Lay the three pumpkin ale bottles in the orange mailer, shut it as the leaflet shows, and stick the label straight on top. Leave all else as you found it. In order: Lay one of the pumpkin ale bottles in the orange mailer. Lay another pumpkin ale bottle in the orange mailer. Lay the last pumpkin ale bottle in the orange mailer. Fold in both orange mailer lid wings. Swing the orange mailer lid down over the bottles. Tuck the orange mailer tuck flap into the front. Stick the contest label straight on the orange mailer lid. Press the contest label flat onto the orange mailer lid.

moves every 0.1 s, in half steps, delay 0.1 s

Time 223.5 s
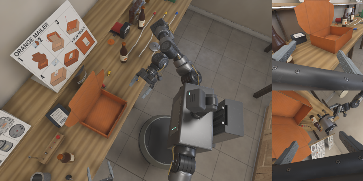C566 R516731348443550435556465425110e553714452 L465780252468507595590535528110e550786172

hold
B496500494
B486500480
L502498502 B476501465
R511496502e511492504 L507494503 B473501461
Re513490503 B480501471
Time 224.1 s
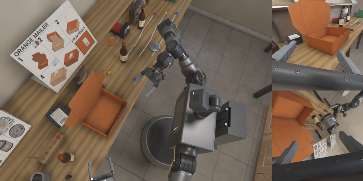C566 R524732353439550439551465421110e564714453 L467780260475507596591535522110e548786174

hold
R489504497e489508497 L493506496
hold
hold
hold
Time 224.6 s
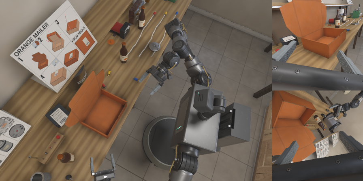C566 R528732355437550441548465420110e577714454 L468781264478507597592534519110e546786176

hold
L498502501
hold
hold
hold
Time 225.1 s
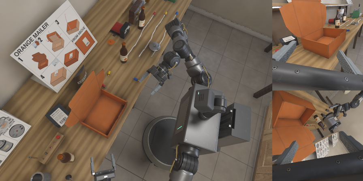C566 R529732355437550441548465420110e577714454 L469780264478507597592535518110e546786176

E495499
E476497
E451493
E434491
E438491
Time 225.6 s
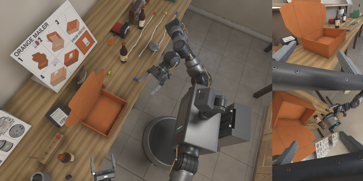C566 R529732355437550441548465420110e577714454 L469780264478507597592535518110e546786176

hold
hold
hold
hold
hold
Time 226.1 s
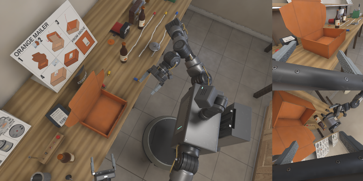C566 R529732355437550441548465420110e577714454 L469780264478507597592535518110e546786176

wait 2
R488504519503502493480 L491500501501492497480
R476510541505502485500 L481500500500484493500
R459520570508506474500 L469502500500474488500
R449526588511508468500 L462502500499468487500
R444532603513512468500e526496512 L458504500499462484500
R447538605515516472500e534478510 L457502498501460486500
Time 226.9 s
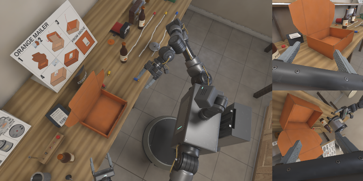C566 R523735366443561445541463416090e579717457 L464780264465509593590529532090e547788177

R453542611518522480500e540474511 L457502496501460483500
R463548615518526487500e541478510 L457502496499460484500
R471556617520528497500e543494516 L457504496499460484500
R480562613521530504500e549498519 L458506497499462484500
R489566612521532511500e550514523 L460506496501462483500
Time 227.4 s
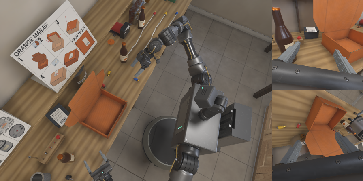C566 R512745391446575463520469407090e588714460 L454781263439515577579518559090e547792180

R496566608521534515500 L462504495502460485500
R503568604520532521500 L462504495499460484500
R507572604519530523500 L465504496499462484500
R510574604517528524500 L474502495498474489500
R512572603517528524500
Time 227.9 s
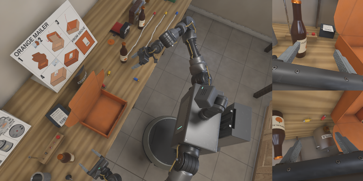C566 R511761417430571491498486401090e600722467 L444782262420525555558508581090e540794185

R512570600516526526500 L499500498500498500500
R511570599516524526500
R509570598517522527500
R507566595515522528500
R503546573513520525500
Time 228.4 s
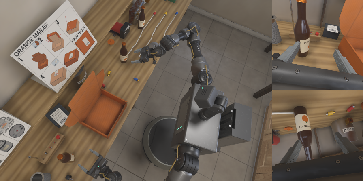C566 R513778440418555515480497402090e616739472 L443783262418526551554507584090e539794186

R502526548510516520500
R499508522
R498504508503504505500
hold
R499500498
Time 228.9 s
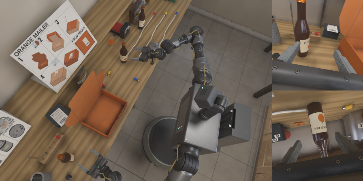C566 R513785451414542528470500405090e626747472 L443783262418526551554507584090e539794186

hold
hold
hold
R500498500
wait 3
R483508503
R466516509
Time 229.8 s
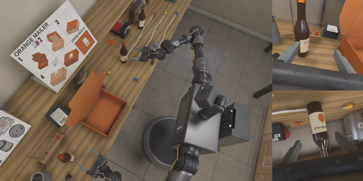C566 R513785451414542528469500405090e626747472 L443783262418526551554507584090e539794186

R447524514
R442528517
R439528519
R441528518
R444524516e453508496
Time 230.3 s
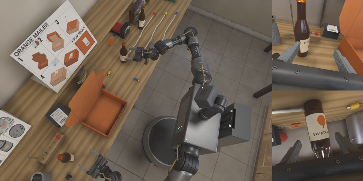C566 R501790455414542528470500405090e617750472 L443783262418526551554507584090e539794186

R453522512
R470512509
R488504503
hold
R502498499500500500460
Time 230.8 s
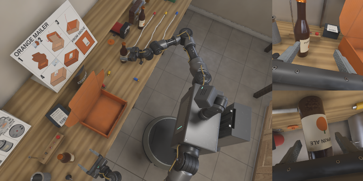C566 R493794457414542528469500405090e609752471 L443783262418526551554507584090e538794186

R500500500500500500460
R500500500500500500460
R500500500500500500460
R502500499500500500460
R500500500500500500490
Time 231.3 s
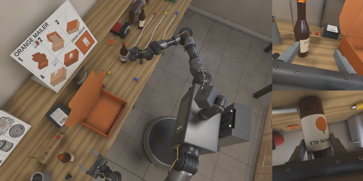C566 R493794457414542528469500405060e609752471 L443783262418526551554507584090e539794185

R500500500500500500490
R500500500500500500490
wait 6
R501500502
hold
hold
R501478502
R502456499497502499500
R499430491487508498500
R498422478479514496500
R492428460472520493500
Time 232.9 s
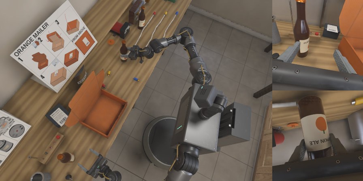C566 R493788457415544528468498405060e608749471 L443783262418526551554507584090e538794186

R489440448470522493500
R488458446474520495500
R491468454482516497500
R497482472490510499500
hold
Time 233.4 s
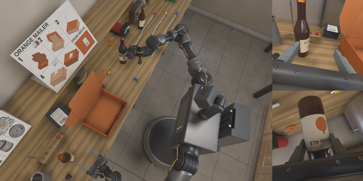C566 R491777447422554530454481413060e592738467 L443783262418526551554507584090e538794186

hold
hold
hold
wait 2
R501494497
hold
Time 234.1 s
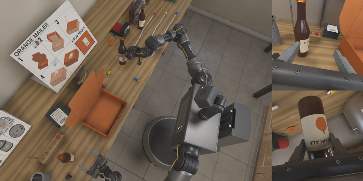C566 R491776445422555530452479415060e590737466 L443783262418526551554507584090e539794185

hold
hold
hold
R498494482493504500500e480482491
R492492460486508497500e457472480
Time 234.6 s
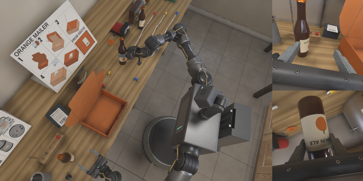C566 R491776445422555530452479415060e590737466 L443783262418526551554507584090e539794185

R486488431476514496500e429446461
R482488413471520495500e419428449
R481488404468522494500e418412435
R481488404467522492500e423414428
R480490407465524493500e433418426
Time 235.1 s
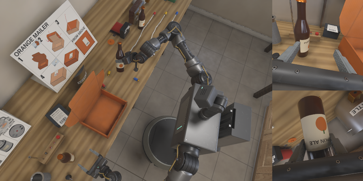C566 R487774428429565527440465428060e575724457 L443783262418526551554507584090e539794186

R479492405464524494500e441422423
R479494405465524493500e448430424
R479494405465522493500e455438422
R476496404466522495500e454460430
R476500404465522496500e454482437
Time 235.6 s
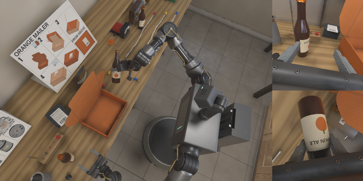C566 R481773405438576520426452454060e561707439 L443783262418526551554507584090e539794186

R474502404465524496500e453498442
R471504403465524496500e453506442
R470504401466522495500e454508441
R468506398465522496500
R466508399465522496500
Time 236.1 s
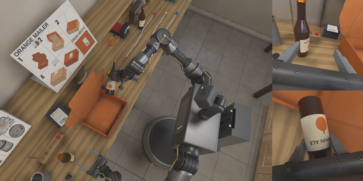C566 R475775382444583509417446484060e550706425 L443783262418526551554507584090e539794186

R462510396464522494500
R459512396465522493500
R456514391465522493500
R452516388465522496500
R452520391464522494500
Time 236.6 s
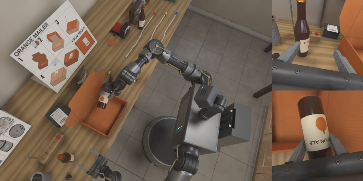C566 R465779358450586495414451515060e540712409 L443783262418526551554507584090e539794186

R452522398464522494500
R456522414465520493500
R469518439471516494500
R483514466478512495500
R494506487486506497500
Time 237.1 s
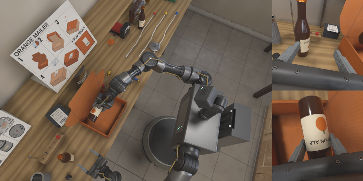C566 R455785337453586479416463540060e532723394 L443783262418526551554507584090e539794186

R499500498
hold
hold
R498514501
R497534502
R491560505502502499500
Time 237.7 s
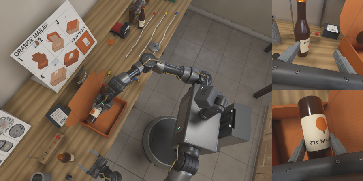C566 R454786336453585477416466543060e531726394 L443783262418526551554507584090e539794186

R488570507
R490566506
R491552505
R493540504
R495538503
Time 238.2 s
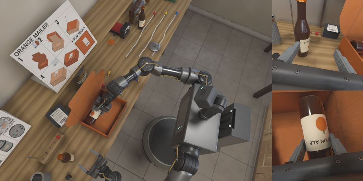C566 R452801337454586478417466543060e530735393 L443783262418526551554507584090e539794186

R495532503
R497532502500500500510
R497520502498500501507
R501508502
hold
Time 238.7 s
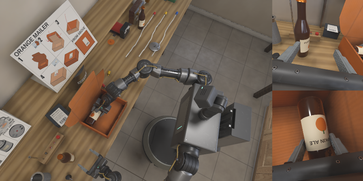C566 R450810338454586478416466543069e529741392 L443783262418526551554507584090e539794186

hold
hold
hold
hold
hold
hold
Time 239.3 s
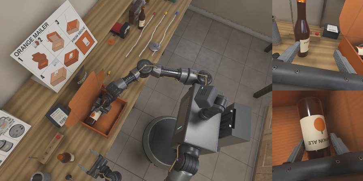C566 R450810338453586477417466544067e529741393 L443783262418526551554507584090e539794186

hold
R493492500504500507500 L485502498500486493500
R486484499507500512500 L472504496500472488500
R484476501510498520500 L462504495499462484500
R488474503512498523500e505478511 L464504494499460484500
R490472506512500528500 L465504493501460483500
R493472504512500528500 L468504494499462484500
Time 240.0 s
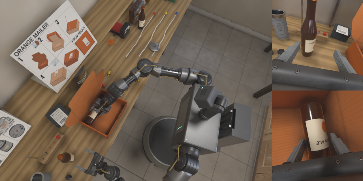C566 R448806338445581482421455541067e529739394 L437784261412533533536503593090e530793191

R497472502510500520500 L475504494499468487500
R503472498506500510500 L483504496499476491500
R512458493 L492504498501486494500
R523446488499500498523 L496500498501494497500
R532424487495498491500
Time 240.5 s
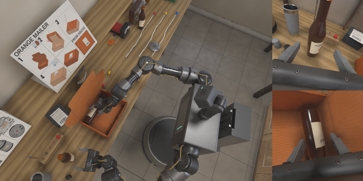C566 R448799338434574487428442537067e530735395 L432785260410542513514500599090e517789201

R535412488493498485500
R526432493
hold
R503496498
R498502501499500498500
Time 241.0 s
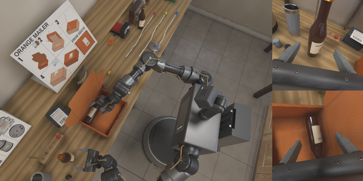C566 R454784336439577484424448538090e532725396 L432784260410542512513500599090e517789202

R500500500
hold
hold
hold
hold
hold
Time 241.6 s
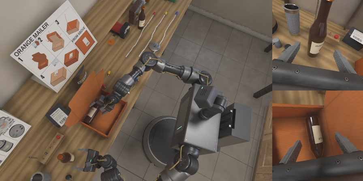C566 R454784336439578484424448538090e532725396 L432785260410542512513500599090e517789202

hold
R499500503
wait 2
R500500500
hold
L497500499
L485508498
L470516497
L452524499
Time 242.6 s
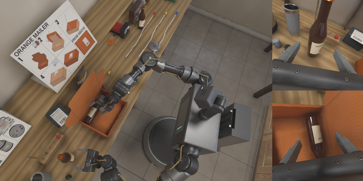C566 R453784336439578484424448538090e532725396 L431785260410542512513500599090e517789202

L443526502
L438528506
L440526509
L446524507
L455520507
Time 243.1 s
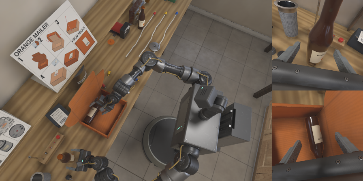C566 R453784336439578484424448538090e532725396 L418791260410543512513500599090e517792205

L472512503
hold
hold
L501498502500500500460
L500500500500500500460
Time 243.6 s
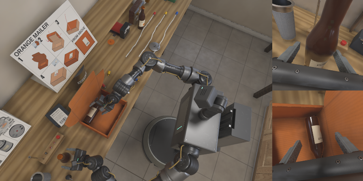C566 R453784336439578484424448538090e532725396 L412794261410542512513500599090e515792207

L500500500500500500460
L500500500500500500460
L500498500500500500460
L500498500500500500490
L500498500500500500490
L500498500500500500490
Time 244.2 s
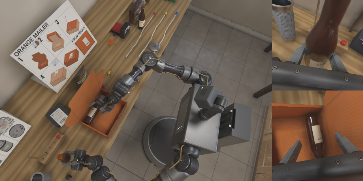C566 R453784336439578484424448538090e532725396 L411794261410542512513500599060e515792207

hold
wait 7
R533490531506492501500e515478543 L503474501
R565480563511486503500e529468581 L504448502503498501500e484488517
R587478592517484504500 L508414514511496495500
R590486600518486503500 L520400528519494488500
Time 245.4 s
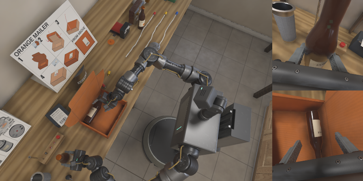C566 R458783341439578484422447534090e534722403 L411791261410543512513499599060e514791208

R584494606520486502500 L524412535521492485500
R572498599522488501500 L522440531518492487500e450456559
R551502567 L515470521511494491500
R526500531509496499500 L508484509
hold
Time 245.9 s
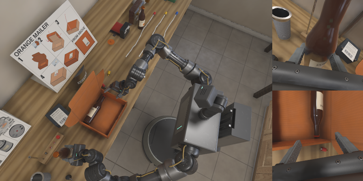C566 R476781363439578490421441518090e544718424 L416775268414550514507485599060e503783221

hold
hold
R526500543508496502500 L504492507506500499500e497488495
R551502583518492503500 L507488512514498492500e489468493
R567502613528490504500 L511484521524496485500e483448492
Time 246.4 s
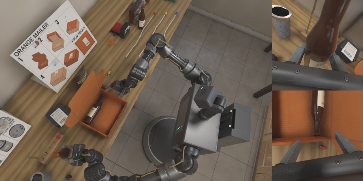C566 R478781367439579492421440513090e546718425 L416775268415550515506482598060e502782221

R568502618530488503500 L517482532530492479500e480422482
R562502617531488504500 L521486539533490473500e479400470
R558504617533488503500e573482565 L526490538531490469500e483390473
R556504618533488503500e575474557 L534492545529490468500e482394483
R554502622534490502500e578482558 L541492552528488469500e488402496
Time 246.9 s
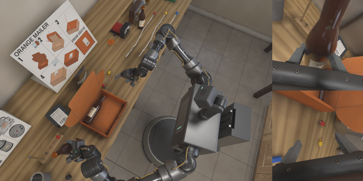C566 R493782395436577505423437490090e561715443 L420773276425562523494459591060e498764217

R554502622534490502500e580504561 L548496555527486467500e488410507
R549502622534488502500e582518560 L551498560524486466500e489418516
R547502622534488502500 L554500565523486465500e490426525
R547502622535490504500 L559500569522486463500e489434532
R548502623535490504500 L564502573520486464500e489442540
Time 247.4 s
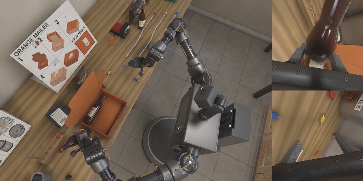C566 R504783423433572520427441466090e580716457 L431773290441575529471446579060e495744219

R546500624537490503500 L566504577519486462500e490450541
R546500624534490502500 L569504582520486464500e491454543
R545500623534490502500 L573506584519486462500e495450541
R547500622534490502500 L577508587519486462500e498448539
R547498622534492502500 L580510592519486462500e498450543
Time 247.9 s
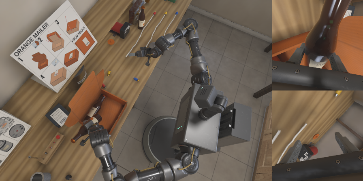C566 R514783450430564532431451447090e606727469 L445775307459584536448446567060e493732228

R547500622534492502500 L582512595519486462500e498460543
R547500622533492503500 L586516597519486462500e495476550
R548500621532492502500 L586522597519486462500e491502550
R549498618529492501500 L581526593518486465500e488524550
R549498618529492501500 L561530573517488471500e489536535
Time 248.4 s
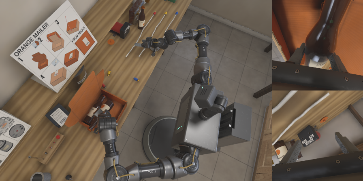C566 R526784481426552543436468430090e635741472 L466780331483587546424459550060e492725239

R547500610527494502500 L540528546514490477500
R534500575519496500500 L517518520
R517498532 L508506505504498495500
hold
L499496498502500499500
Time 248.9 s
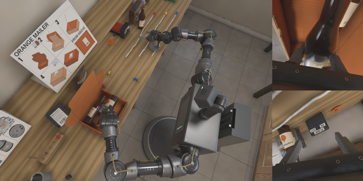C566 R533783499424545548439478424090e650748469 L472785339491585551417465543060e490731244

hold
hold
hold
L502496499
R501498497
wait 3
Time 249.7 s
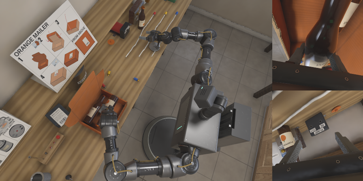C566 R533783499424545548439478424090e650748469 L472785339491585552417466543060e490731244

L498516501
L495538503
L489564505
L485574507
L487572506
L491562505
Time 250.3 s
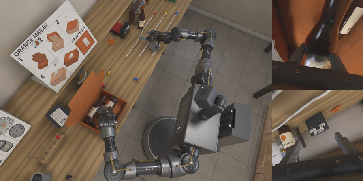C566 R533783499424545548439478424090e650748469 L470796340492585552417466543060e489738245

L493546504
L495540503
L494534501
L495536503500500500510
L497522502500500500507
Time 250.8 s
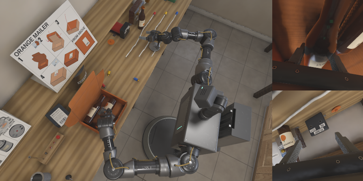C566 R533783499424545548439478424090e650748469 L468809342492585552417466543060e489746246

hold
hold
hold
hold
hold
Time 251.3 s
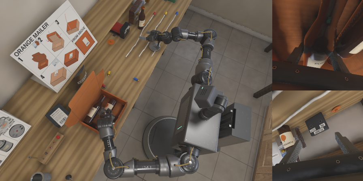C566 R533783499424545548439478424090e650748469 L468811342491585552417466543067e489748247

hold
hold
L501502497
hold
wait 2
R519500542510498501500 L499490503502500503500
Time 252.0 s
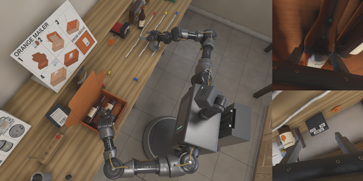C566 R533783499424545548439478424090e650748469 L468812342491585552417466543067e489748247

R538502585517498501500 L500480507504500507500
R554504617522498498500 L497472511506500510500e500484496
R555504619522498498500 L497472514505500511500
R550506619521498496500e513506494 L492474510506500513500
R544510614520500497500 L488476507509500515500
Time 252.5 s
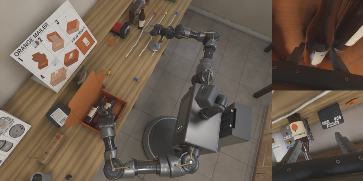C566 R542784520424539552440490420090e655749467 L467807344486583554419459542067e489746246

R528510598517502497500 L489476505509500515500
R510512574514502496500 L491474505508500514500
R499508540510502496500 L502470499504500510500
R499504517504502500500 L510458494
L523442488
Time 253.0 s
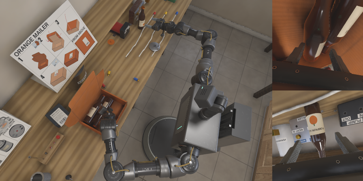C566 R546787538425535557440500420090e652749468 L466801344478578559424449539067e489745243

L528432485
L521450489
hold
hold
hold
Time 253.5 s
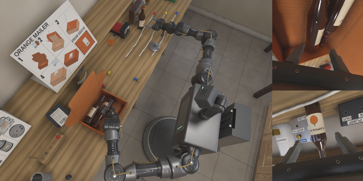C566 R547787538425534557439500420090e652749468 L470790342477578559424448539067e490738241

hold
R487502513
R474506526
R458512538
R452518541
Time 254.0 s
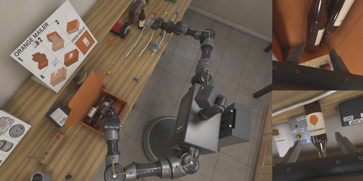C566 R543787541425534557439500420090e649748469 L470790342478578559424448539067e490738241

R450522540
R450522540
R454520536
R460518530
R476510517
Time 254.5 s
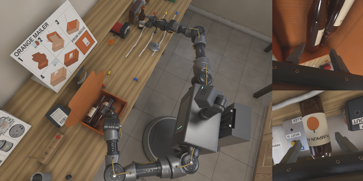C566 R532792550425534557440500420090e631747472 L470791342478578559424449539067e490738241

R491504508
hold
R502498499500500500460
R500500500500500500460
R500500500500500500460 L499500498
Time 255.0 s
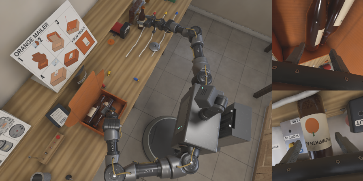C566 R530793552425534557439500420089e625747472 L470790342478578559424448539067e490738241

R500500500500500500460
R502498499500500500460
R502498499500500500490
R502498499500500500490
R502498499500500500490
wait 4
R502474499 L501460486503500505493e506470482
R501450497499502498500 L498420471504502510500
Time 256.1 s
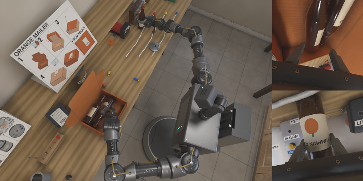C566 R530793552425534557440500420060e625747472 L470790342478578559424449539067e490738241

R497420476492504495500 L483394449507502515500
R496412448486504492500 L466398434508502516500
R493426431484504493500 L452406426509500518500
R491452435487504494500 L450410430510500520500
R494478459 L468440456
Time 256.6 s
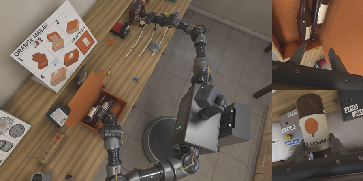C566 R529780545429542556437497422060e631742472 L465770331470572563430439537060e494729228

R497492483497502499500 L486472481504500507500
R498496497
hold
hold
hold
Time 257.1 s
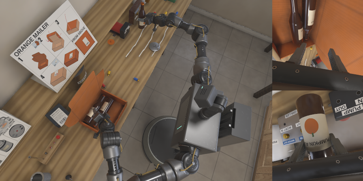C566 R528778540430545555436495423060e632742472 L460762326466568565434433535060e496727222

hold
R501494497
hold
R501492497
hold
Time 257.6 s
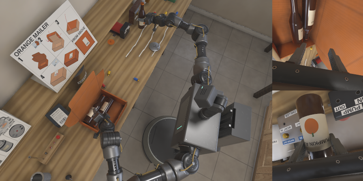C566 R528777540430545555436495423060e632742472 L461763326466568565434433535060e496727222

hold
hold
R496496474494502499500 L483464473505500509500
R489496448489506497500 L466428448510500517500
R479494412482508497500e493482500 L452400429515498524500
R471494389476512496500 L450398427516498526500
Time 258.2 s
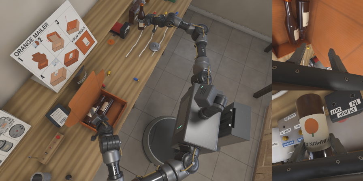C566 R527778535432549555434492425060e632741472 L457755320461563567439428532060e498726217

R467498377474512495500 L451398432516500526500
R468502376472514493500 L452400433516500526500e533490447
R468500376472514493500 L452400433513500525500e533486451
R468498372470516493500 L453398431513498525500
R468498372470516493500e422450492 L454400430513500525500
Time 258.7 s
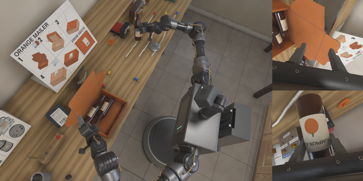C566 R520778507440563550426480436060e625735472 L445731304450546573455414523060e506724204

R466500373470516493500e416446486 L455406431512500523500
R467500374470516493500 L462422441509500518500
R469500373470518493500 L473440456507500515500
R468500372469518491500e409440467 L485464476
R467502370469520491500e410426457
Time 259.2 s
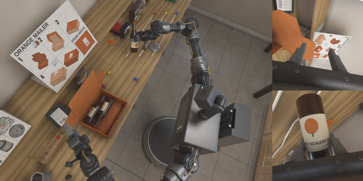C566 R512779477450577539417471453060e606724469 L436712291444532576469406516060e510722198

R468498372469520491500e413426450
R470500371469522491500e418434447 L501502497
R471500372467522492500e423448447
R470500371467522492500e424450441
R468498372466522490500e427458439
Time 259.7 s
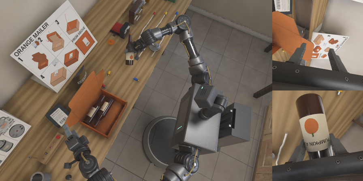C566 R505780447461589525409467476060e586709458 L436712290443531576470406516060e511722198

R467498370466522490500e428468441
R467498370466522490500e430484444
R467498370468522489500e433494448
R468500372468522489500e434502447
R468498372469522491500e438506449
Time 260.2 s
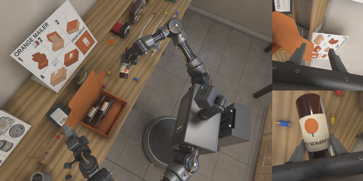C566 R497780417472596507404472501060e570703444 L436712290443531576470406516060e511722198

R468500372469522491500e440510448
R465498371470522490500e441512447
R466498373471522492500e442516444
R466498373473522491500e444520443
R466498376474520492500e447520441
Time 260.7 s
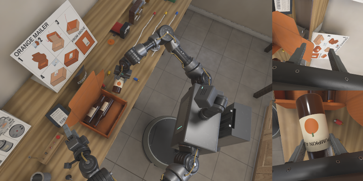C566 R489781387479597488405483525060e555706431 L436712290443531576470406516060e511722198

R466500376474518492500e448522438
R465500374477518493500e449522433
R466500376479516492500e450524427
R466500376481514493500e452524419
R464502377484512493500e457520411
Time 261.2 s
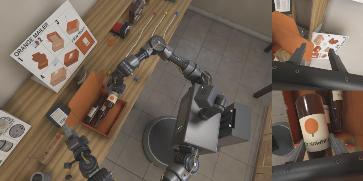C566 R481782358484595473409496541060e543711416 L436712290443531576470406516060e511722198

R464504377487510494500e460516400
R465506383492508495500e464516393
R472508402498504497500e475512398
R481508427501500497500e483506412
R489502462502498499500
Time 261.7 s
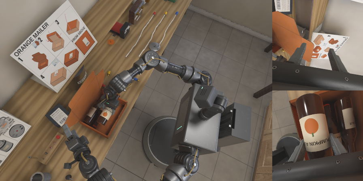C566 R473784331487594468412503547060e534716392 L436712290443531576470406516060e511722198

hold
R501496502
hold
hold
hold
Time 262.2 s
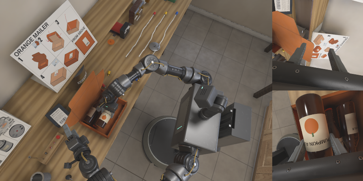C566 R472785328487594468411504546060e533716385 L436712290443531576470406516060e511722198

hold
R501498502
hold
hold
hold
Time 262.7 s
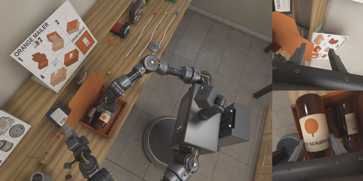C566 R472785328487594468411504546060e533716385 L436712290443531576470406516060e511722198

R506516499
R511538495
R517558494
R518562491
R518562491
R516556492
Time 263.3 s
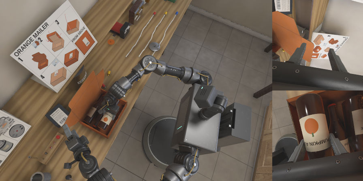C566 R474795327487594468411504546060e531722388 L436712290444531576470406516060e511722198

R512546497
R506536499
R503528501
R502528499
R502526499
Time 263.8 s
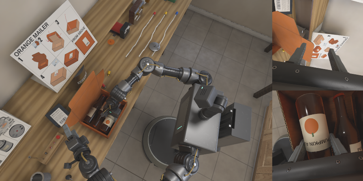C566 R476806326488594468411504546060e530730389 L436712290443531576470406516060e511722198

R500526500500500500510
R503516501500500500506
R501506502
hold
hold
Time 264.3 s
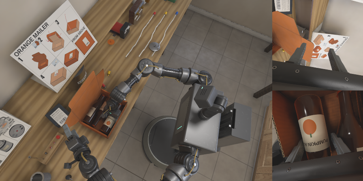C566 R476811326487594468411503546066e529734389 L436712290443531576470406516060e511722198

hold
hold
hold
R503484501 L496496524
R503466501e505472504 L491492550503498501500
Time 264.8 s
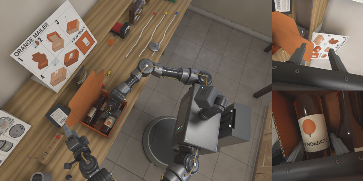C566 R476811326487594468411504546065e529734389 L436712290443531576470406516060e511722198

R502448499e506460499 L485486587506496501500
R500444500 L483484607508496505500
R495432503 L480482620509498506500
R491424508500500500494 L477482622509498506500
R487418520503502505500 L477482622
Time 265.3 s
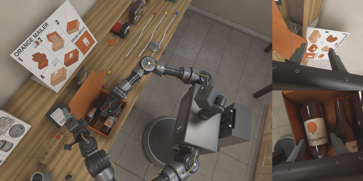C566 R476799326487594468411503546066e531726389 L431708312441526577472405511060e503720211

R491422536507506512500 L477484620501500502500
R502436572512508519500 L484494611493504497500e480466604
R515456604515508524500 L489506596490504495500e488466594
R523468625515508528500e545462615 L497520563490502495500e493480558
R525470628515506528500e551464614 L503532528
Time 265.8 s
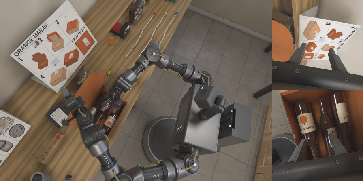C566 R476784341474594477414488550060e535715398 L427707337443529577471405514060e496714234

R525470625517504527500 L509534499
R523468622518502526500 L513530487
R518464625519502531500 L521520485500502500500
R511462629520500532500 L530512484
R500458629521500534500e570486584 L533512482
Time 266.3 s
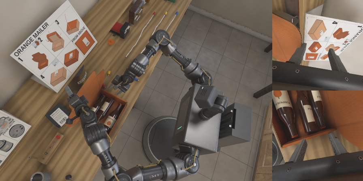C566 R481776371451587490422461549060e549708424 L430713338443530577470406515059e495716235

R484456623521498534500e569492575 L532514480
R464454616520496537500e560504567 L534518479
R442454611519492535500e552518562 L536524478
R417456591515490533500e529528543 L539534479
R401462572512488528500e511532526 L537548477
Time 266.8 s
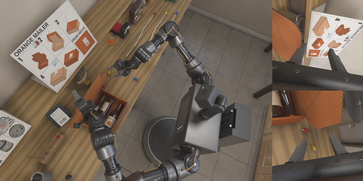C566 R474765398428570500435433537060e564708442 L439714333443530577471405515058e497717227

R405474540506488522500e494528509 L532564480
R421484513503488517500 L523580484
R449496496 L505592492
L493582500
L488572503
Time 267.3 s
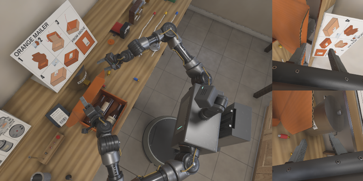C566 R457760405419559497443423529060e563714444 L446727330444530577470406515059e498724219

L487564501
L490554495498500497500
L496546479497498495500
L515530441495498491500e522500451
L532518407493498488500e538490425
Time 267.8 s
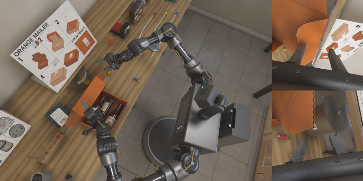C566 R457760405419559497443423530060e563714444 L445739329444532577468407516060e497732217

L521508386500494488500e548502410
L495512385509488492500e550522410
L453522400510486494500
L421532417505488492500
L400538437495494491500
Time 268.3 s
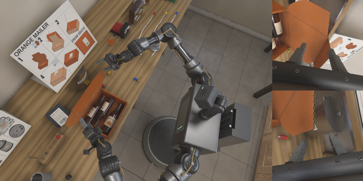C566 R457760405419559497443423529060e563714444 L444743304441534574460409510060e507735199

L392544451488498488500
L392548470482502485500
L391552487481506484500
L392550512480508482500
L400546531482508483500
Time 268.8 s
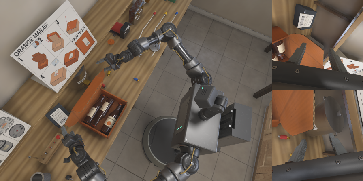C566 R457760405419559497443423530060e563714444 L418754296447548570451415521060e502736205

L426534548487508482500
L455522549492506486500
L482510535
L495502515498500497500
hold
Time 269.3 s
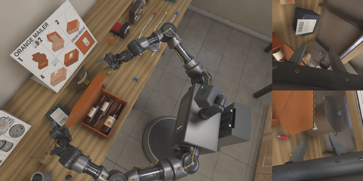C566 R457760405419559497443423530060e563714444 L405760305456559568444423530060e493730232

hold
hold
hold
hold
R500500500 L499500503
hold
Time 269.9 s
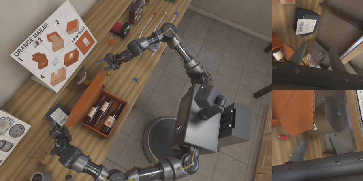C566 R457760405419559497443423530060e563714444 L405760305457559568443424530060e492729233

hold
hold
hold
R495500489 L506500510
R492502479 L514500519
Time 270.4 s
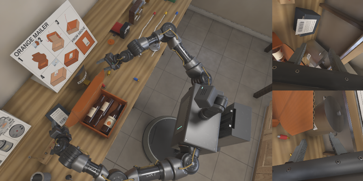C566 R457760405419559497443423530060e563714444 L405760305457559568443424530060e492729233

R493502469 L523502521
R500502469 L528502511
R514500470 L534500498e509504461
R528500473 L539500495e512506455
R534498472498498501500 L544500494e515506451
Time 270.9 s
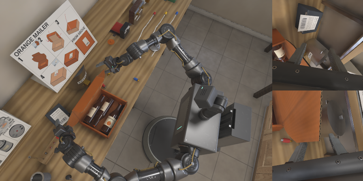C566 R457761399419559497443423529060e560713441 L410761307456559568443423530060e493731229

R532498468 L546498498
R531498460 L553498502
R531496451 L559496508
R527496441 L562496516503502498500
R519498439494498499500 L556498522503502493500
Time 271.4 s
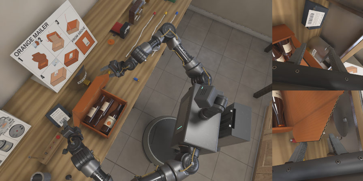C566 R465761391419559496443423529060e561711441 L422761306456559568443423530060e496732219

R504500449484494493500 L540502527506508482500
R489500462474488488500 L523502530505512471500
R479500473466484486500e502524515 L508502532506516464500
R476502477463482485500 L506502536506518461500
R475502475463482485500 L508502535508518460500
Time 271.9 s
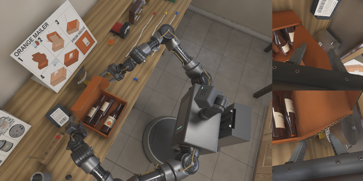C566 R464761381425563480434434536060e559712439 L428762312473563573433434533060e495731222

R474500476463484485500 L508502535508518460500
R475500475463484485500 L508504535508518460500
R478502476463482485500 L508502535507518463500
R485502476468484487500 L513496529507514470500
R495500477474486492500 L520494518508512479500
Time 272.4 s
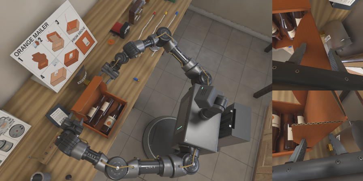C566 R459762376438562452421455542060e556721441 L430763320505562578420455540060e491724247

R517500473488492503500 L533500501509508492500e498514462
R536498471500496512500 L543502485509504506500e498536391
R549504470509500518500 L551504476510502517500e503564348
R554510469511502521500 L555506471512500523500e513584349
R555520471513502525500 L554514469514500527500e521592363
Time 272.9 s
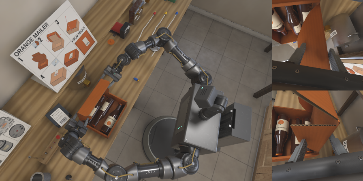C566 R465762370438557446422452540060e558725444 L438763319508557582422453541061e491729239

R556526473515500528500 L555520471515500528500
R553530472515500528500 L553528472515500528500
R551536473515500528500 L553534475517500527500
R547542473515500528500 L549540477517502527500
R544548475515500528500e505546511 L546546479515502528500
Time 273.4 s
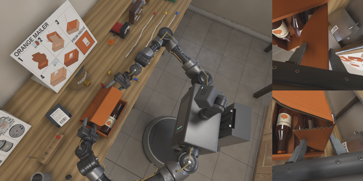C566 R477769364426547452435432534060e562730449 L450769312496547588435432533060e499748212

R539546479514500527500 L540544480514500527500
R533544482512500523500 L534542483514500522500
R523532488508500516500 L524530490509500515500
R513518494 L513516494505500509500
R503506498 L504504500
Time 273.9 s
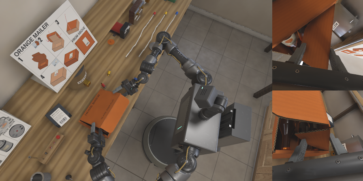C566 R485778360418537457449419527060e563742451 L458778308488537592449418527060e508760198

R502502499
hold
L499498498
L492490484
L487478463500500500485
L489458441
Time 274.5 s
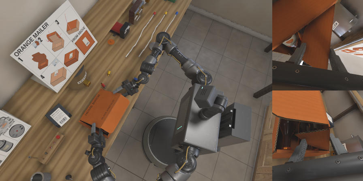C566 R485779359418537456449418527060e563743451 L458778307488537592449418526060e509761197

L502442426
L531428432
L563428450
L582428477
L586438503
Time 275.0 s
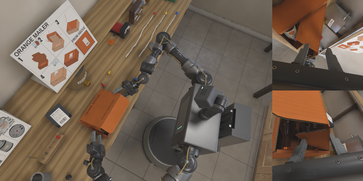C566 R485779359418537456449418527060e563743451 L462765293488537592449418526045e517754187

L578460543
L561486573e476496522
L530514580
L502532564
L477542542
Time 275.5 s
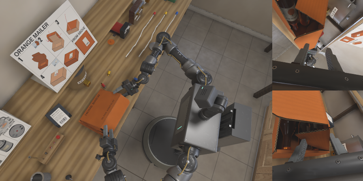C566 R485779359418537456449418527060e563743451 L478758303488537592449418526045e517751187

L467548527
L467550518
R501500502 L475552513499500498500
R509494511 L487552506498500497500
R519488523 L500550500497500495500
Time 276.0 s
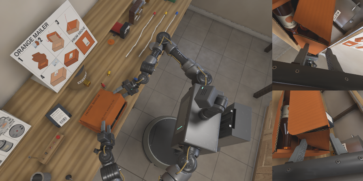C566 R485779359418537456449418527060e563743451 L472768309489537592449418527045e512757193

R536476539 L507550496496498493500
R548472548 L509550495496498493500
R547472546 L507548496495498491500
R537480534e550482528 L503546498494500490500
R520488518e526486515 L499544498494500490500
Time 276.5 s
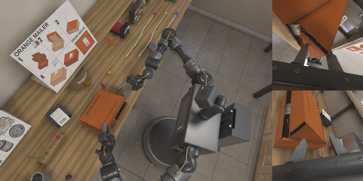C566 R494774368418537457449418527060e574740459 L474779309490540591445422529046e513761192

Re513492506 L497540499494500490500
L497528499
hold
L496504500499498498500
hold
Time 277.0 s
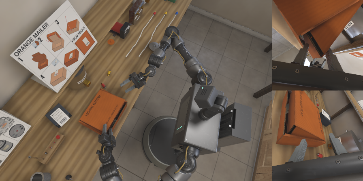C566 R496772370418537456449418527060e577738461 L474786309494543590440426531046e512763193

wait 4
R497502499
hold
hold
R498500501
hold
hold
L501502497496500493507
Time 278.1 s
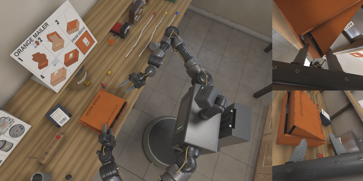C566 R496773370418537456449418527060e577738460 L474786309493544590440427531046e512763193

L507500493492500486500
L514500492489500479500
L517500490487498475500
L515510493489500479500
L510522494492500486500
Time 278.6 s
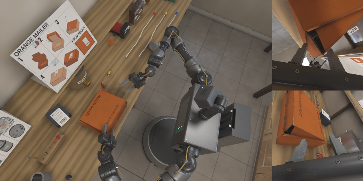C566 R496773370418537456449418527060e577738460 L477786307500550586430438536054e511760195

L505532497
L502536499498500497500
L500534500
L498532501
L498530501
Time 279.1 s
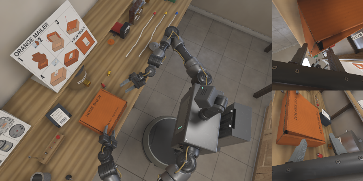C566 R496773370418537456449418527060e577738460 L478793307502552585427442537053e511762195

L500528500
L500518500
hold
hold
hold
R491502501499500494460 L503482489e502482492
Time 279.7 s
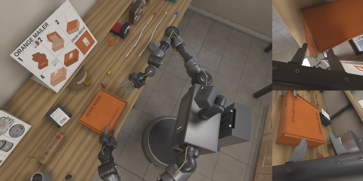C566 R496773370418537456449418527060e577738460 L477798307502552585427442537053e511765196

R480502503497502488460 L504460479500500500481
R466502507495504477460 L493434466500498507500
R460504508493506469460 L475428464500496512500
R452506510492506465460 L435440474496492521500
R450506510491506463500 L396462491496488528500
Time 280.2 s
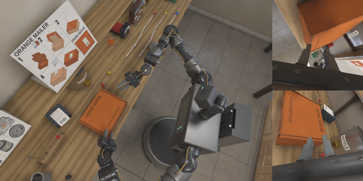C566 R490773371424548457438428531018e573733458 L475786301498553585430439536034e513758192

R448506511491506463500 L369486508493484535500
R450506510491506463500e461466463 L366504515494482536500
R451504509491508463500e463464462 L366516515493480537500
R453504508491508463500 L368522511494480539500
R453504508491506463500 L368526511496480540500
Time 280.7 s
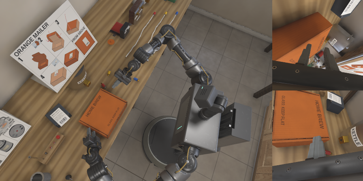C566 R478775374439566456421452539000e564724450 L445785302473553580445423532034e506757200

R454506509492506465500 L368530511499480540500e478528544
R462502507494506471500 L370532514501480539500e480532548
R473500505495504480500 L378532519504482537500
R488500503497502488500 L404528526506486532500
R495500503 L430522531505488527500
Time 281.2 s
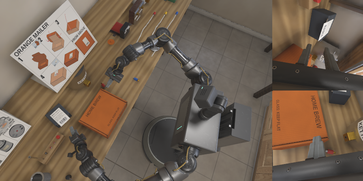C566 R469775375454576454414475544000e555721440 L416791305447540575466409525034e501763211

L463514523
L486506511
hold
hold
hold
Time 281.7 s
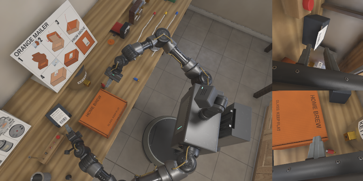C566 R469775375455577454414476545000e554720438 L409793309441534573474406522034e499768218

R500500500
hold
R502498499 L500500500
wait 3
R502500499 L491504512
L481510526
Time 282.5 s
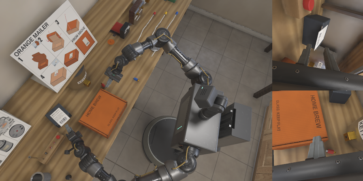C566 R469775375455577454414476545000e554720438 L409794309441534573474406522034e499768218

L473514536
L472514538
L473514536
L477512531500500500466
L484504519
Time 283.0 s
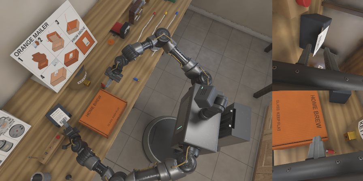C566 R469775375455577454414476545000e554720438 L403797317441534573474406522034e495769228

L492494510
L497490502
L500494500
hold
hold
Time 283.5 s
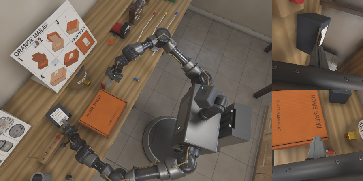C566 R469775375455577454414476545000e554720438 L401796319441533573474406522000e494768233

hold
L503492498
L506482494
L509470492
L511462491
L513452490
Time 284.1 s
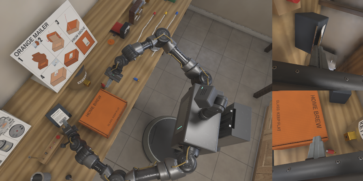C566 R469775375455577454414476545000e554720438 L402793318441534573474406522000e494767231

L514442489
L513442490
L513450490
L507470493
L503488498
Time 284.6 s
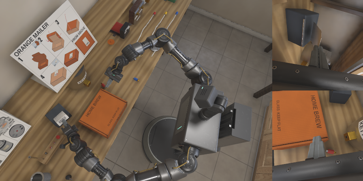C566 R469775375455577454414476545000e554720438 L405780316441534573474406522000e494762226

hold
hold
L515488505502498503500
L533478512504494507500
L559470527504492507500
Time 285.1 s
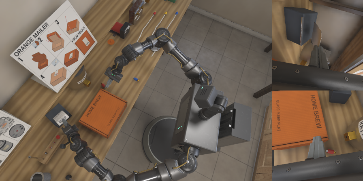C566 R469775375455577454414476545000e554720438 L406779316440533573475406521000e495761225

L576472543503492505500e507504481
L590472550498492501500
L596480553495490496500
L599482550489488490500
L600484551485488483500
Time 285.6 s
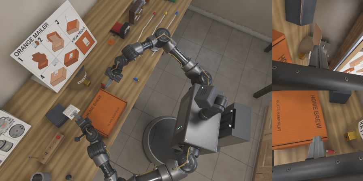C566 R469775375455577454414476545000e554720438 L425773326434532568474406520000e496762221

L597482551483488480500
L597482555484488474500
L595488552486488473500e473424594
L594494546488488472500e482410593
L582502527488490477500e492414571
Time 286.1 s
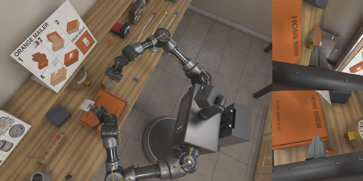C566 R469775375455577454414476545000e554720438 L448770338436551557456414527000e491750236

L564508508490492480500e498428546
L536510497494494487500e501456521
Le501476509
R500502500
hold
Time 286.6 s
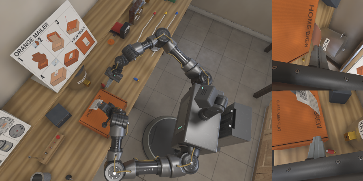C566 R469775375455577454414476545000e554720438 L459771340439560551446421528000e490736246

L501498502
hold
hold
L514506492e502488492
L528514485e504478483
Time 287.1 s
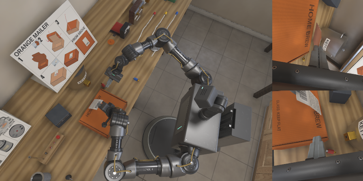C566 R469775375455577454414476545000e554720438 L459771340439560551445421528000e490736246

L535520481e506468482
L536522482e505474485
L530524484e504482491
L528524485e503486493
L525528487e503486493
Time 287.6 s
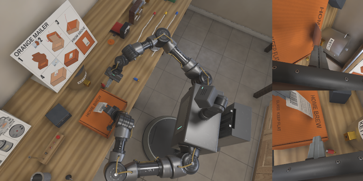C566 R469775375455577454414476545000e554720439 L467776336439560551446421528000e491730243

R498500497 L523528488e502492499
R492504479 L521530489e500500500
R480512456 L520530490e498510501
R464522426 L515530491
R453526404 L511528491
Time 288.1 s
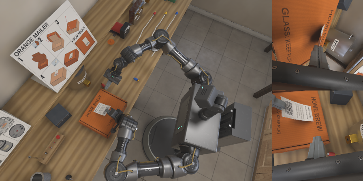C566 R467777370455577454414476545000e552721436 L472782334439560551446421528000e491729242

R447528392 L510528494
R451528394e441516407 L509528495
R459524410e454512418 L510526496
R469518434e468510437 L507522496500500500514
R482510464e482508464 L506516499
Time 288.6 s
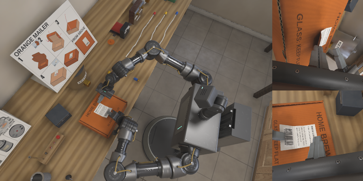C566 R456783347455577454414476544000e539724416 L474789332439560551445421528000e490734242

R492504484e493504485
R499500498
hold
hold
hold
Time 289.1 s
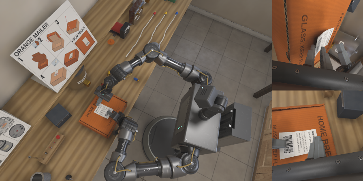C566 R454784344455577454414476545000e536725412 L474790332439560551445421528014e490736242

hold
hold
hold
R500512496 L517494485
R499526491 L529486468e506460491
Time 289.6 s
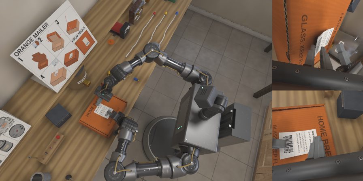C566 R454784344455577454414476545000e536725412 L474790332439560551445421528014e490736242

R499538487 L526472439e516440453
R501538486 L505456417500500500540
R507534484 L480444399500500500540
R515528482 L464440393500500500540
R527516479 L451438398500500500540
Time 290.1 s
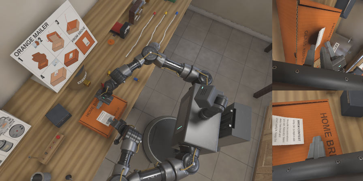C566 R455792341455577454414476545000e535730410 L476782315439560551446421528023e494727228

R540506478 L445436403500500500540
R550506474 L441434407500500500540
R551506473 L441436407500500500540e564504402
R550506471 L449446421500500500537e554498427
R550506471 L461460440
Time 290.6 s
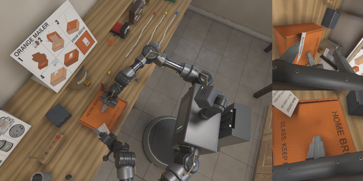C566 R463793336454576455414475545000e536731413 L463767293439560551445421528095e508728198

R548506475e502494503 L477478467
R545504477e502496503 L489490486
R530504484e502498503
hold
hold
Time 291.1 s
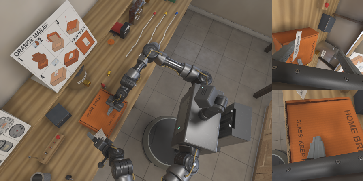C566 R472793331454576455414475545000e537730415 L459763287439561551445421528110e514728192

hold
hold
hold
R503484505 L502500499500500500460
R503466517 L502500499500500500460
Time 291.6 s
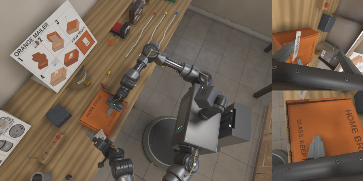C566 R472794331454576454414475545000e537730415 L459763287439560551445421528110e514728192

R496452540 L500500500500500500460
R491452562e526468538 L501498502500500500460
R482458586e533472550 L501500502500500500460
R476464602e536480555 L501500502500500500460
R474468610e536488555 L500500500500500500460
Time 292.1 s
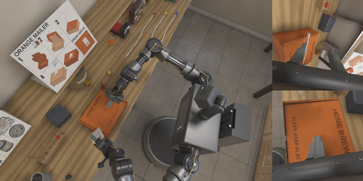C566 R471784344455577454414476545000e541724421 L459763287439560551445421528050e514728192

R476470606e535488549 L500500500500500500460
R480476590e528490537 L500500500500500500472
R484482566e520492525
R491490536
hold
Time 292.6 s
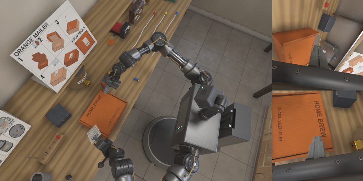C566 R466778365455577454414476545000e548722432 L459763287439560551445421528000e514728192

R499498503
hold
R500500500
L500500512498498501500
L499504533497494502500
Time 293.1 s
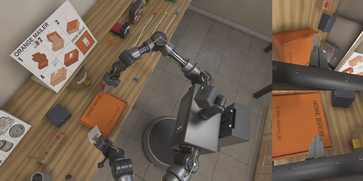C566 R465778366455577454414476545000e549721432 L459763287439560551445421528000e514728192

L498510565492490502500
L498516593488486503500
L498516614484482505500e429428663
L499516620485480507500e449402689
L499516620484480508500e476388705
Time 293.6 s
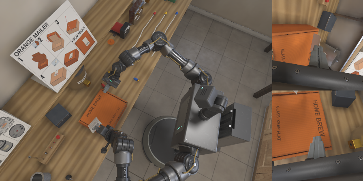C566 R465778366455577454414476545000e549721432 L458766305433563540444422529000e502720213

L500516618485480507500e504392712
L499516616484480505500e521414713
L499516613484480505500e538436707
L508518594486484504500e543460676
L523520561490488504500e543472626
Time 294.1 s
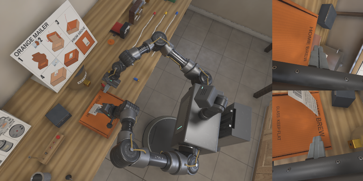C566 R465778366455577454414476545000e549721432 L458770332425563520443423530000e502698261

L534522524e533480576
L536520497498498501500
L534522483
L532524483500500500500
L528528485e504502514
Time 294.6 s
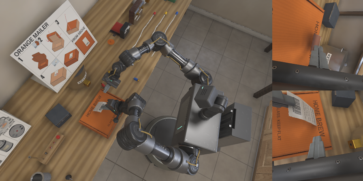C566 R465778366455577454414476545000e549721432 L465775336423562515443423530000e508694279

L526530489e514494522
L523530488e517492527
L521530489
R494502487 L519530488
R483510468 L515530491
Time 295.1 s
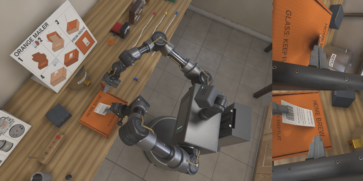C566 R465778366455577454414476545000e549721432 L471782333423562515443423530000e510693284

R467520438 L512528493
R455528412 L510528494
R454530406 L510530494
R460528416 L509528495
R472518447 L507522496
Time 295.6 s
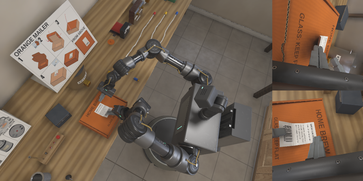C566 R457783349455577454414476544000e540725419 L473789332423562515443423530000e509697288

R486508473
hold
hold
hold
hold
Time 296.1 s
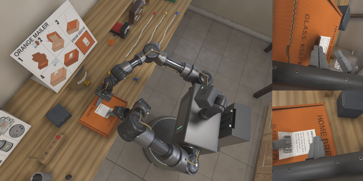C566 R454785344455577454414476545000e536727412 L474791331423562515443423530000e509699289

hold
hold
hold
L497498499
hold
hold
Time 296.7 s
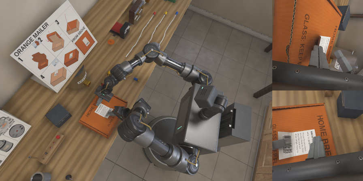C566 R454785344455577454414476545000e536727412 L474791331423562515443423530000e509699289

R500514496
R498526489e496510493
R496536486e494516490
R496534486e495516491
R501532486
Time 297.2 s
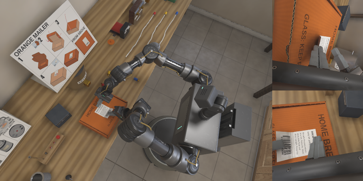C566 R454788343455577454414476545000e536728411 L474791331424563515443423530000e509699289

R508528483
R519516481
R528508480
R536508478
R537508480 L498500501500500500514
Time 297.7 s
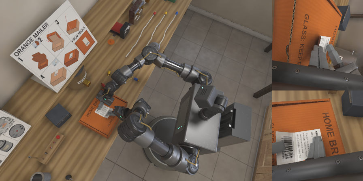C566 R456793340454576455414475545000e535731411 L474791331424563515443423530000e509699289

R526508484
R515508491
hold
L499502498
hold
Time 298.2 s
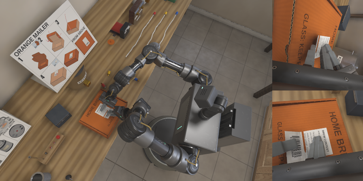C566 R460793338454576455414475545000e536731413 L474791332424563515443424530014e509699289

hold
hold
hold
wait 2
L502500499
hold
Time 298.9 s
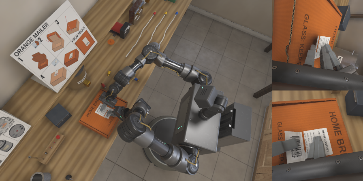C566 R460793338454576455414475545000e536731413 L474791331424563515443423530014e509699289

hold
hold
L511496491500506500500
L521492480500514500500
L524480459500522500500e492472441
R507506493 L516472438500526500540e483470400
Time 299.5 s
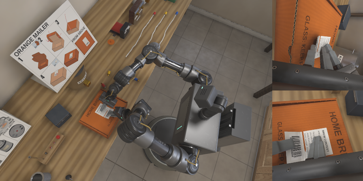C566 R460793337454576454414475545000e536731413 L476790330424563518444423532014e508698287

R520506487 L500460420500528500540e475474344
R534506479 L484452409500526500540
R544508473 L468446407500522500540
R549508472 L458444409502520499540
R549506472 L451444413500520500540
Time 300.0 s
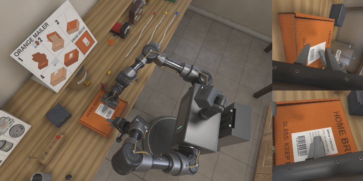C566 R465793335454576455414475545000e536731414 L475781312429563533452423543047e504694250

R544506475 L447442413500518500540
R533506482 L445442414500518500534
L448446419501516502500e559550356
L456454433501514502500
L467466450500510500500
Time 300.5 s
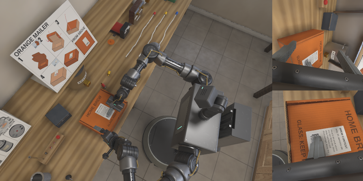C566 R472793331454576455414475545000e537731415 L463768292435563543458423549110e513707203

L483480473500506500500
L493492488
hold
hold
hold
hold
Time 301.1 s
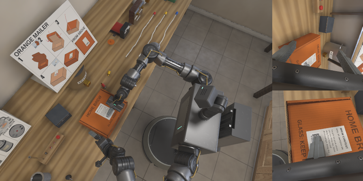C566 R473793331454576454414475545000e537731415 L459763285437562546461423551110e518711194

L501500502
L499502503
hold
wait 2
R509486504e505484504
R516468511500500500540e512468512
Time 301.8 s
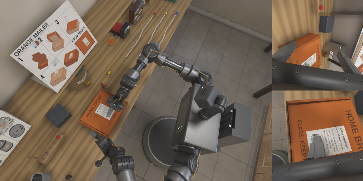C566 R473793331454576454414475545000e537731415 L459764286437562546461423551110e518711195

R525444522500500500540
R534432533500500500540
R544430548500500500540
R551438565500500500540
R556446576499500498540
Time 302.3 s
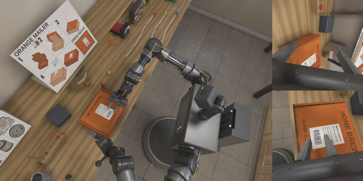C566 R479782337454576454414475545041e542722421 L459764286437562546461423551110e518711195

R558448579499500498540
R560448578500500500540e569464570
R555450574
R547458561
R536470546
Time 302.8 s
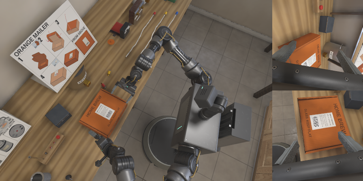C566 R492769354454576454414475545109e557714438 L459763286437562546461423551110e518711195

R518484526 L500500500
hold
hold
hold
hold
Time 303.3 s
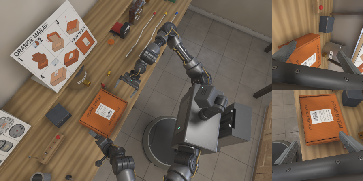C566 R497765361454576454414475545109e563713444 L459764286437562546461423551110e518711195

hold
hold
hold
hold
hold
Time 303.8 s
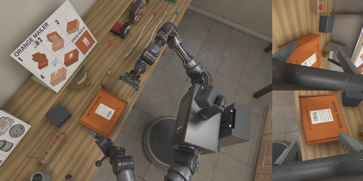C566 R497765361454576454414475545109e563713444 L459764286437562546461423551110e518711195

hold
hold
hold
hold
hold
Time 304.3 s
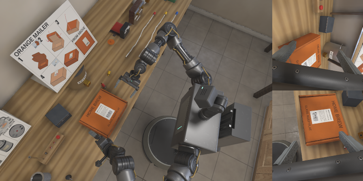C566 R497765361454576454414475545109e563713444 L459764286437562546461423551110e518711195

done
